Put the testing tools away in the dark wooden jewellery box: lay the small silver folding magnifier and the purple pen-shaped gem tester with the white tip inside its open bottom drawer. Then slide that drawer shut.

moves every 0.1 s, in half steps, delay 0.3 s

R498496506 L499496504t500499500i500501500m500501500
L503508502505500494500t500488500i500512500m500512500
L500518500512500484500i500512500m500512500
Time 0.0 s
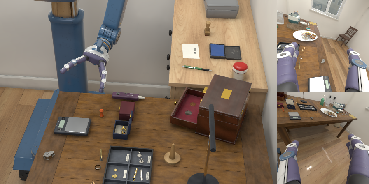C538 R319753594566540436445468423126t500425646i512574647m488574647e285661679 L451734573464524410408473529126t500575645i512426647m488426647e490641647

L498526496519502474500t500489500i500511500m500511500
L495532494521502468500t500493499i500511499m500511499
L493534492522504467500t500494500i500511500m500511500
L493534492522504467500t500494500i500511500m500511500
L493530492522504467500t500494500i500512500m500512500
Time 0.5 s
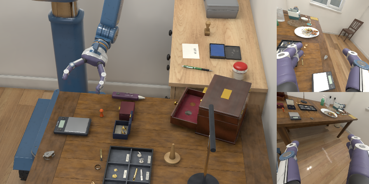C538 R318754594565541436445468423126t500425646i512574647m488574647e285661680 L450739571468540414405485528103t500561646i512441647m488441647e483638647

L490530493522504467500t500493500i500512500m500512500
L487532488522504467500t500492500i500512500m500512500
L483536482522504467500t500491500i500512500m500512500
L473544475524504471500t500491500i500510500m500510500
L467552468527504473500t500491500i500505500m500505500
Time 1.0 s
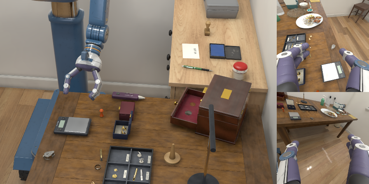C538 R318754594565541436445468423126t500425646i512574647m488574647e285661680 L448749568481563425405507531075t500551646i512459647m488459647e466635646

L454562461528502479500t500491500i500503500m500503500
L445566454528502489500t500489500i500502500m500502500
L442560457524500498500t500495499i500507499m500507499
L453546465516500502500t500495500i500501500m500501500
L458540469511500506500t500493499i500505499m500505499
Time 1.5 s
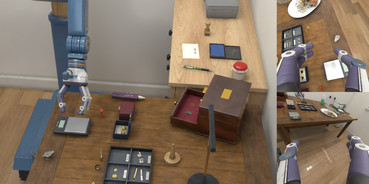C538 R318754594565541436445468423126t500425646i512574647m488574647e285661680 L438764559494582443409519537052t500537646i512468647m488468647e447647641

L460536470507502508500t500498500i500498500m500498500
R497496508 L455536469503502510500
L448538469500504510500
L450540473498506509500
L463536483
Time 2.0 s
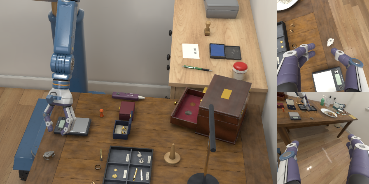C538 R318754594565541436445468423126t500425646i512574647m488574647e285661680 L427776549491587451408512539043t500531645i512471646m488471646e442663635

L478536493499504504500
L489540502500502503500
L496534505502500501500
hold
L502502511
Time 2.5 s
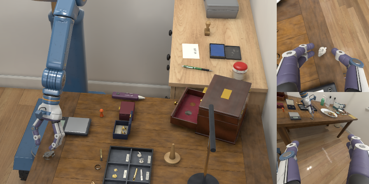C538 R318754594565541436445468423126t500425646i512574647m488574647e285661680 L418787543486587452409508541045t500532645i512470646m488470646e441679633

hold
hold
hold
hold
hold
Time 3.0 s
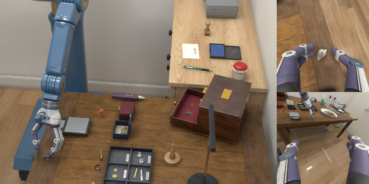C538 R318754594565541436445468423126t500425646i512574647m488574647e285661680 L417788542486586451409508541045t500532645i512470646m488470646e441682633

hold
L502504524
hold
L503504522
L503504520
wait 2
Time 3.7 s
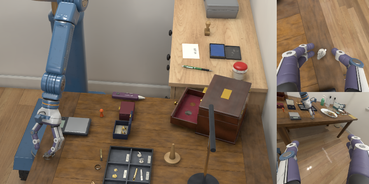C538 R318754594565541436445468423126t500425646i512574647m488574647e285661680 L417788542486586451409508541045t500532645i512470646m488470646e441682633

L505508521
L506512522502502501500
L507516520
L506516519
L505512516
L506512519500502500500
L506514519
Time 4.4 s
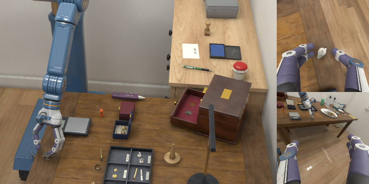C538 R318754594565541436445468423126t500425646i512574647m488574647e285661680 L418790543485586451409508541045t500532645i512470646m488470646e442683633

L505516521
L503514520
L503514520
L503514520
L503514522503500500500
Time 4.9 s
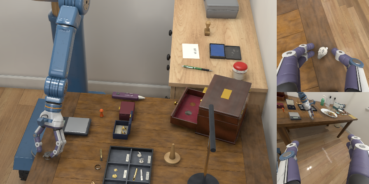C538 R318754594565541436445468423126t500425646i512574647m488574647e285661680 L419793543485586451410508542045t500532645i512470646m488470646e442685633

L503516522
L503518522504500501500
L504518525
R498496506 L504506525
Lm500499501
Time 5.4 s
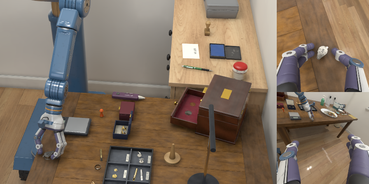C538 R318754594565541436445468423126t500425646i512574647m488574647e285661680 L419796543485586450409509542045t500532645i512470646m488470646e442689633

hold
hold
R497496508
hold
Lt500495500i500504500m500505500
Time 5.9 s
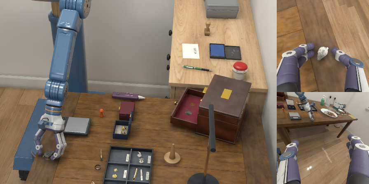C538 R318753594565541436445468423126t500425646i512574647m488574647e285661680 L419795542485586451409508542046t500532645i512470646m488469647e442688633

hold
Lt500495500i500504500m500506499
Lt500495500i500504500m500506499
Lt500495500i500504500m500505500
Lt500495500i500504500m500504500
Lt500495500i500504500m500504500
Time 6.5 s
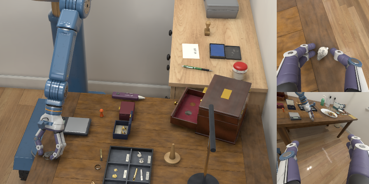C538 R319753594565541436445468423126t500425646i512574647m488574647e285661680 L419795543485586451409508542036t500527645i512473646m488474646e442688633

Lt500495500i500504500m500505500
Lt500495500i500504500
Lt500495500i500504500m500505500
Lt500501500i500504500m500499500
Li500504501m500499500
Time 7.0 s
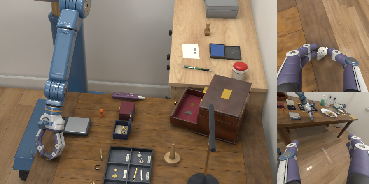C538 R319753594565541436445468423126t500425646i512574647m488574647e285661680 L419795542485586451409508542024t500520645i512479646m488479647e442688633

Li500504501
Li500505500
Li500506500
Lt500498499i500502499m500501499
Lt500494498i500503498m500504499
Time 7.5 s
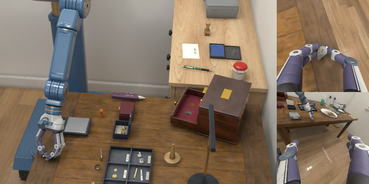C538 R319753594565541436445468423126t500425646i512574647m488574647e285661680 L419795542485586451409508542021t500520646i512485647m488479647e442688633

Lt500491497i500505497m500506498
L504498525i500506498
L502478521503502500500
L501454518500500500500t500497499i500503499
L506440532500496503500t500497499i500503499m500505499
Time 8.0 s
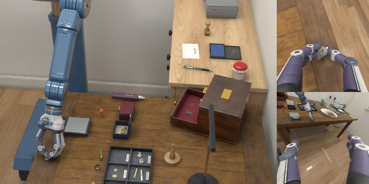C538 R319753594565541436445468423126t500425646i512574647m488574647e285661680 L419795543485586451409508542016t500517645i512488646m488481646e442688633

L516440552502490501500t500496499
L526450566502486501500i500504499m500505499
L531460573500484503500t500494498i500505498m500506498
L535470573500484503500t500493498
L536472572499486502500i500506497m500506498
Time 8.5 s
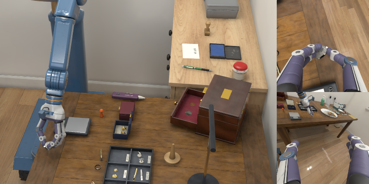C538 R319753594565541436445468423126t500425646i512574647m488574647e285661680 L421784548488586450408509537013t500516644i512490646m488482646e440669635

L542472574500484500500i500506498m500506499
L552470578500480500500t500495498i500504498m500504499
L564468588500474500500i500505498
L575470593500470500500t500494498i500506498m500505499
L583472589500464500500t500493497m500506498
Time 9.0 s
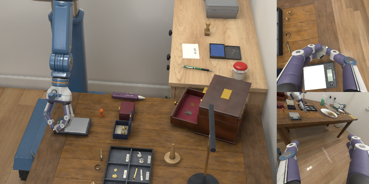C538 R319754594565541436445468423126t500425646i512574647m488574647e285661680 L429777563495586448403508523012t500516645i512490646m488483646e438655640

L591476585500462500500t500492497i500507497m500507498
L596484576501464498500
L600490569501464498500
L602494561501464498500
L607498557500462497500
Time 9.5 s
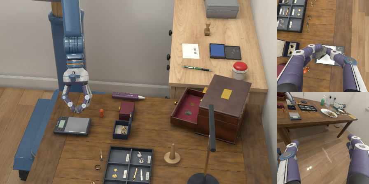C538 R319753594565541436445468423126t500425646i512574647m488574647e285661680 L448770582508586449400507497012t500516644i512490646m488483646e445642644

L611500552500460497500
L613504546500460497500
L615506543501460498500
L619510541502460497500
L620512537502458497500
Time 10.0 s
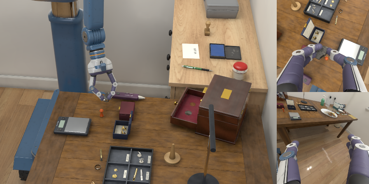C538 R319753594565541436445468423126t500425646i512574647m488574647e285661680 L474769595523586454406507466012t500516644i512490646m488483646e472639644

L618512533502458497500i500508496
L619512531502456497500
L618512533502458497500
L618512533501458496500
L615512530502458497500
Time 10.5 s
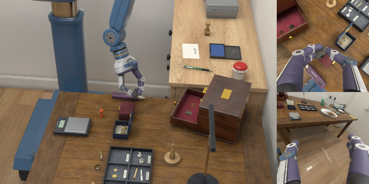C538 R319753594565541436445468423126t500425646i512574647m488574647e285661680 L502772603537586465423507437012t500516644i512490646m488483646e505647653

L610512529502456497500
L605510530501456498500
L598508533501458498500
L597506534501460498500
L597504537501462498500
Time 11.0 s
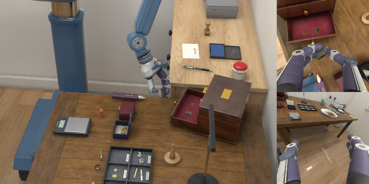C538 R319753594565541436445468423126t500425646i512574647m488574647e285661680 L529776609547586481451508413012t500516644i512490646m488483646e523658664

L590502537501464498500t500494499m500505499
L573500532501472498500t500495499i500506497m500504499
L547496525501482498500t500495499
L523494519m500503499
hold
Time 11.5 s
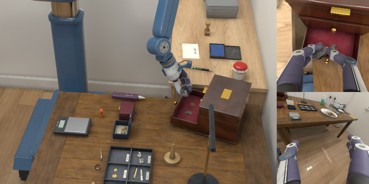C538 R319753594565541436445468423126t500425646i512574647m488574647e285661680 L552779615551586497482508402012t500516645i512491645m488483646e530664671

hold
L503492512501500498500
hold
L509498512
L519510511
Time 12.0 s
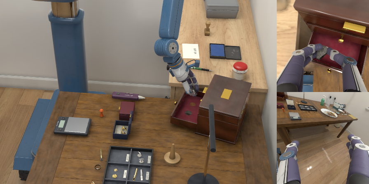C538 R319753594565541436445468423126t500425646i512574647m488574647e285661680 L555779616551586500487508401013t500517645i512491645m488483646e531665671

L524520511
L520526510
L513528510
R495498506500500500500 L507526510
L504522511t500493497i500507497m500504499
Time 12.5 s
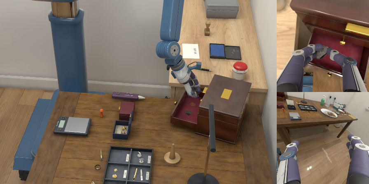C538 R319753594565541436445468423126t500425646i512574647m488574647e285661680 L559783616552586500487508401013t500517645i512491645m488483646e528667667

R495496506 L503518510t500494498i500506498m500503500
L502514511
Lt500495498
Li500506497m500504499
hold
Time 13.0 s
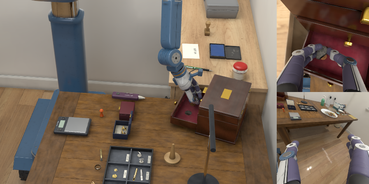C538 R319753594566540436445468423126t500425646i512574647m488574647e285661680 L559790616552586500487508401013t500516645i512490646m488483646e524670661

hold
hold
hold
L503494510
hold
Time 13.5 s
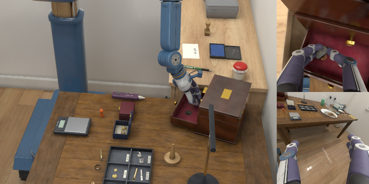C538 R319753594566540436445468423126t500425646i512574647m488574647e285661680 L560791616552586500487508401013t500517645i512491645m488483646e524670660

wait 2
Lt500497499i500504498m500502499
Lt500499500i500501500m500501500
Lt500502500i500498500m500498500
Lt500504500i500496500m500496500
Lt500508500i500487500m500492500
Lt500509500i500485501m500490500
Lt500505500m500495500
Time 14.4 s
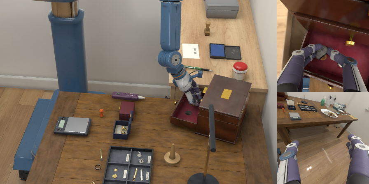C538 R319753594566540436445468423126t500425646i512574647m488574647e285661680 L560791616552586500487508401017t500519645i512489645m488481646e524670660

Li500495501m500499500
hold
hold
L502486511
L502468511
L502448511
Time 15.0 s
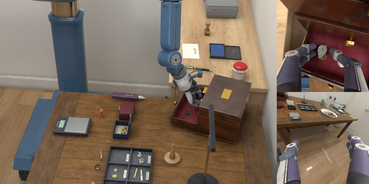C538 R319753594566540436445468423126t500425646i512574647m488574647e285661680 L559791616552586500487508401034t500526646i512475647m488475646e524670660

L497432510
L488430503502498501500
L471436486501498506500
L449450475501500508500
L421464482501500508500
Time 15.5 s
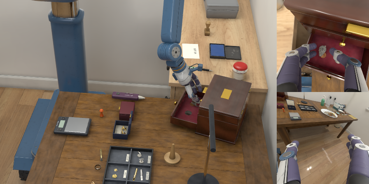C538 R319753594566540436445468423126t500425646i512574647m488574647e285661680 L558780615551586500487508401034t500526646i512475647m488475646e530665670

L402478497501500508500
L394488516500498510500
L391498529500498510500
L393504537501500508500
L393510540501500508500
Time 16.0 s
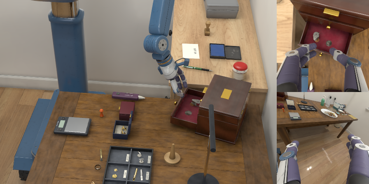C538 R318754594566540436445468423126t500425646i512574647m488574647e285661680 L537772610545589500486507401034t500526646i512475647m488475646e522655663

L396512543501498508500
L394516546501498508500
L393518550
L397520551501500506500
L401522553
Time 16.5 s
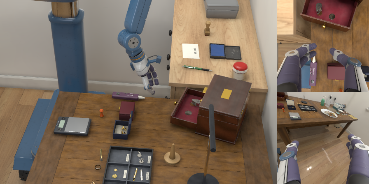C538 R319753594566540436445468423126t500425646i512574647m488574647e285661680 L508775617539592500486506401034t500526646i512475647m488475646e505647652

L414526548499500504500
L433532543
L459536532
L485542521500500503500
L502538514
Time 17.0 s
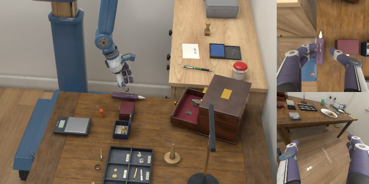C538 R318754594566540436445468423126t500425646i512574647m488574647e285661680 L485781627537593500486505401034t500526646i512475647m488475646e473645640

L507522510
L504508511
hold
hold
hold
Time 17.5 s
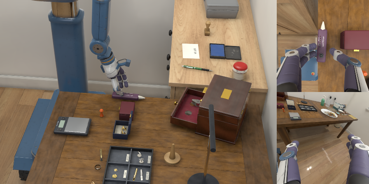C538 R319753594566540436445468423126t500425646i512574647m488574647e285661680 L483788629536593500486505401034t500526646i512475647m488475646e469651637

hold
hold
L507510510t500503500i500496500m500497500
L510522513t500509500i500491500m500491500
L510530513i500491500
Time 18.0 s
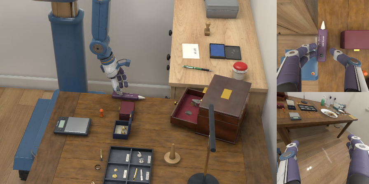C538 R319753594566540436445468423126t500425646i512574647m488574647e285661680 L483788629535593500486505401034t500526646i512475647m488475646e469651637

L508530513
L504526511500502500500
L503522510
L503512510
L503504510
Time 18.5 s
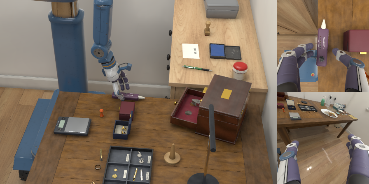C538 R319753594566540436445468423126t500425646i512574647m488574647e285661680 L484794630535594500486505401051t500535645i512466647m488466646e470658635

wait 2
Lt500495500i500505500m500505500
hold
Lt500495500i500505500m500505500
Lt500495500i500505500m500505500
Lt500495500i500505500m500505500
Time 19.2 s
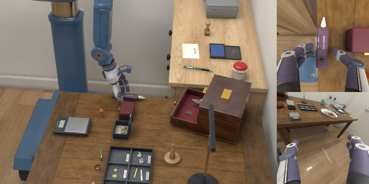C538 R319753594566540436445468423126t500425646i512574647m488574647e285661680 L484796630535594500486505401048t500533646i512468647m488468647e469659634

Lt500495500i500505500m500505500
Lt500495500i500505500m500505500
Lt500495500i500506500m500505500
Lt500495500i500506500m500505500
Lt500499500i500501500m500501500
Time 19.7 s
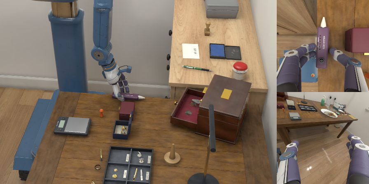C538 R319753594566540436445468423126t500425646i512574647m488574647e285661680 L484796630535594500486505401033t500526646i512475647m488475646e469659634

Lt500491497i500507498m500506498
Lt500483493i500513495m500512496
Lt500478490i500517493m500516494
Lt500479491
L503488510t500479492i500517494m500516495
L504470511
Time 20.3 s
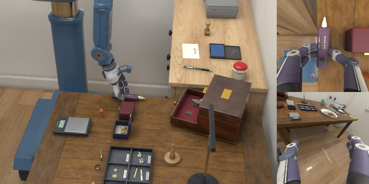C538 R319753594566540436445468423126t500425646i512574647m488574647e285661680 L484796630535594500486505401026t500522645i512478647m488478646e469659634

L512452507500496500500
L526442502500490500500
L550442493500482500500
L576450484500472500500
L594462477500466500500
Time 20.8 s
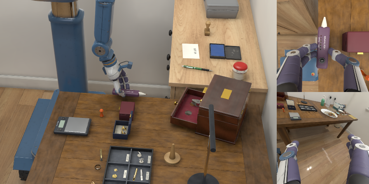C538 R318753594566540436445468423126t500425646i512574647m488574647e285661680 L486787629535594501488505401026t500522645i512478646m488478646e475651638

L600472472500462500500
L603476469501460498500
L601480468501458498500
L599484464500458500500
L595488463500460500500
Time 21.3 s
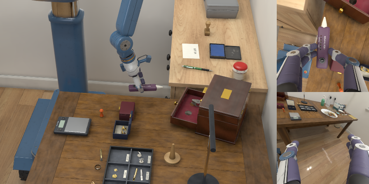C538 R319753594566540436445468423126t500425646i512574647m488574647e285661680 L507778621531594510517505402026t500522645i512478646m488478646e505649651

L591490465500462500500
L587490467500462500500
L587488467498460499500
L585488469500462497500
L577490473500470497500
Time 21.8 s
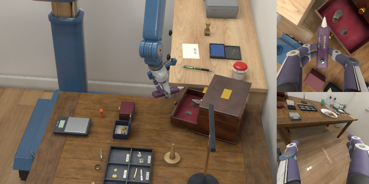C538 R319753594566540436445468423126t500425646i512574647m488574647e285661680 L530777610524595521550507414026t500522645i512478646m488478646e514657654

L559494481500484500500
L538496493
L518496503
hold
hold
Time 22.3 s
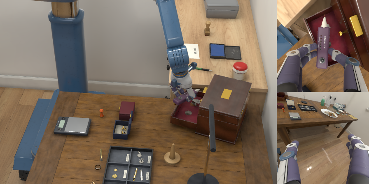C538 R319753594566540436445468423126t500425646i512574647m488574647e285661680 L546776602518595525567507426026t500522645i512478646m488478646e512667650

L506508512501500496500
L510522510499500494500
L513528510500508497500
L516524509497516500500
L516520512496522502500
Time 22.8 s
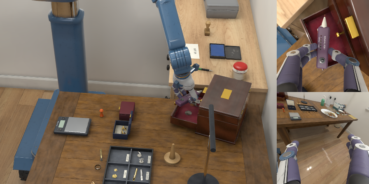C538 R319753594566540436445468423126t500425646i512574647m488574647e285661680 L547779602520595525566506425026t500522645i512478646m488478646e512669648

L518520513496524502500
L516518509500524500500
L514518508502524497500
L509516504503522492500
L509516504503520490500
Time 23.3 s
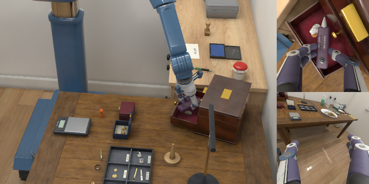C538 R319753594566540436445468423126t500425646i512574647m488574647e285661680 L551786602522596519551505414026t500522645i512478646m488478646e512674648

L506512505503516490500
L504506508503510492500
L503500510
L503496510
hold
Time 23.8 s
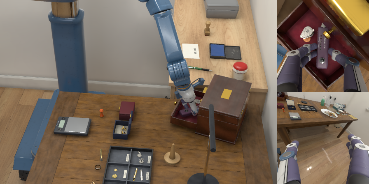C538 R319753594566540436445468423126t500425646i512574647m488574647e285661680 L553792601531593518537505407026t500522645i512478646m488478646e509678645

hold
Lt500484494i500513496m500513496
Lt500495499i500505499m500504499
Lt500501500i500499500m500499500
Lt500503500i500497500m500497500
Lt500503500i500496500m500496500
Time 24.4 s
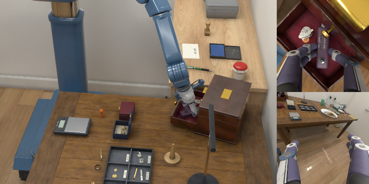C538 R319753594566540436445468423126t500425646i512574647m488574647e285661680 L553792600531593518536505407026t500522645i512478647m488478646e509679645

hold
Lt500502500
Lt500502500
Li500499500m500499500
hold
L502490511
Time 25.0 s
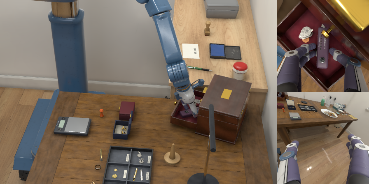C538 R319753594566540436445468423126t500425646i512574647m488574647e285661680 L553792600531593518536505407037t500527646i512473647m488474646e509679645

L502474511
L502454511
L498436513
L492432517501502498500
L482444524500512497500
L472466531500524497500
L464486538498532499500
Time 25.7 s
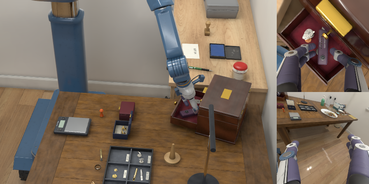C538 R319753594566540436445468423126t500425646i512574647m488574647e285661680 L553784601531593517536505407037t500528646i512473647m488473647e512669649

L461496543498538499500
L460502547498540499500
L460506547498540499500
L463506547498540499500
L465508544497538498500
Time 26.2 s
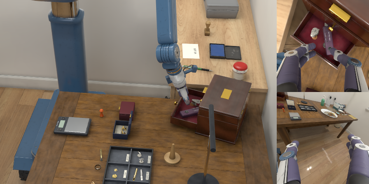C538 R319753594566540436445468423126t500425646i512574647m488574647e285661680 L544779606535593507511503401037t500528646i512473647m488473647e520660659

L477516535498528499500
L489528524500518500500
L502538514
L508538509
L515524504500500497500
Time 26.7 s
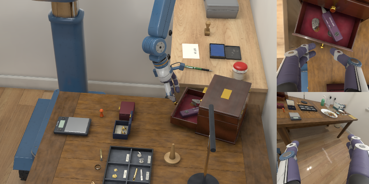C538 R319753594566540436445468423126t500425646i512574647m488574647e285661680 L535783613536593493481500402037t500528646i512473647m488473647e526662666

L520508503
L523498502500500497500
L524496505501500496500
L518496506t500501500
hold
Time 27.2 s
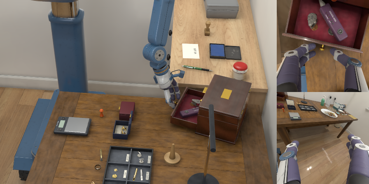C538 R319753594566540436445468423126t500425646i512574647m488574647e285661680 L537790612537593492479500402037t500528645i512473647m488473647e523664660

hold
hold
hold
hold
hold
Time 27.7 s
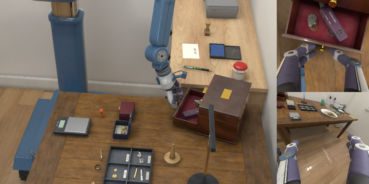C538 R318753594566540436445468423126t500425646i512574647m488574647e285661680 L539790612538592492478501402037t500528645i512473647m488473647e522665660

hold
L519496504499500494500
L534498498499500492500
L548498493497500488500t500501500i500499500
L553500489496500485500
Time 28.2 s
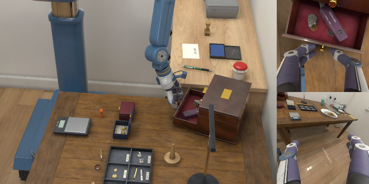C538 R318753594566540436445468423126t500425646i512574647m488574647e285661680 L539790612539592492478500402037t500528645i512473647m488473647e522665660

L557502487498498483500
L560502487498498483500
L553500489498500483500
L548500493498500486500t500502501
L537500497498498489500
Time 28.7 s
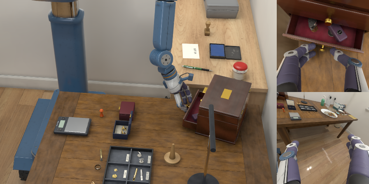C538 R318753594566540436445468423126t500425646i512574647m488574647e285661680 L550791607548587490478500402038t500528645i512473647m488473647e520668656

L527498500499498492500
L516498505
hold
L508496509
Lt500503501
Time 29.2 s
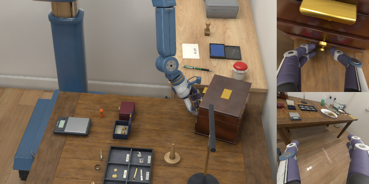C538 R318753594566540436445468423126t500425646i512574647m488574647e285661680 L560792603557582488479500402037t500528645i512473647m488473647e517672652

L508496509
L510498510500498497500
L510498510
L510498510
Lt500503501
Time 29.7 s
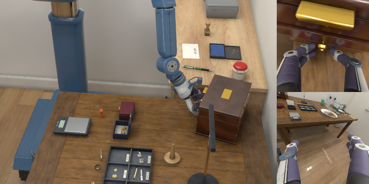C538 R318753594566540436445468423126t500425646i512574647m488574647e285661680 L561792602557581488478500402037t500527645i512473647m488473647e517673652

L510498510
L510498510
Lt500504501i500501500
hold
hold
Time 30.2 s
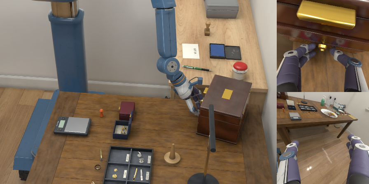C538 R318753594566540436445468423126t500425646i512574647m488574647e285661680 L561792602557581487478500402038t500528646i512473647m488473647e517673652

hold
hold
hold
hold
hold
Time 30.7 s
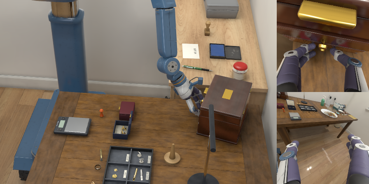C538 R318753594566540436445468423126t500425646i512574647m488574647e285661680 L561792602557581487478500402038t500528646i512473647m488473647e517673652

hold
hold
hold
L492492517500498503500t500513500i500492500m500492500
L475486524502498507500t500528499i500477500m500480500
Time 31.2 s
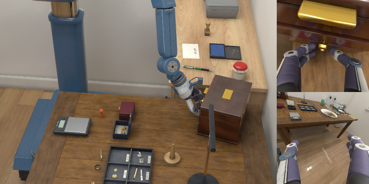C538 R318753594566540436445468423126t500425646i512574647m488574647e285661680 L561792602557581487478500402038t500528646i512473647m488473647e517673652

L452474534503496512500t500523499m500480500
L439458539504496515500t500510500i500486500
L435446541504496518500t500499500
L443444540504496518500t500497500
L459452535505496514500i500500499
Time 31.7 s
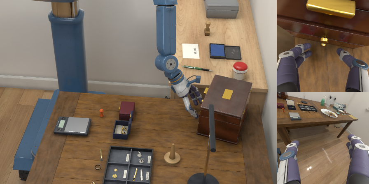C538 R319753594566540436445468423126t500425646i512574647m488574647e285661680 L554789605552584489480499402080t500552645i512454647m488456647e521667658

L474464528503498510500
L489478519
hold
hold
L505496514i500500501
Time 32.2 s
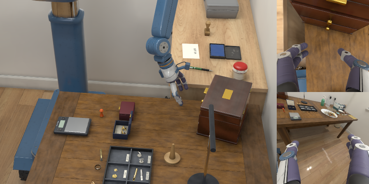C538 R319753594566540436445468423126t500425646i512574647m488574647e285661680 L542778610542590491481499402080t500549645i512452646m488452647e529661670

hold
hold
hold
hold
hold
hold
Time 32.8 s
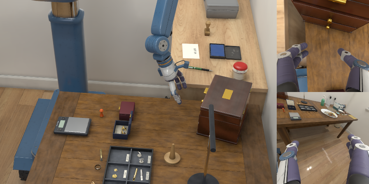C538 R319753594566540436445468423126t500425646i512574647m488574647e285661680 L541778611542590491481499402080t500549645i512452647m488452647e529661670

hold
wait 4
L505494514502498501500
hold
hold
hold
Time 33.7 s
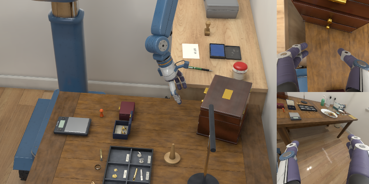C538 R319753594566540436445468423126t500425646i512574647m488574647e285661680 L541778611542590491481499402080t500549645i512452647m488452647e529661670

done
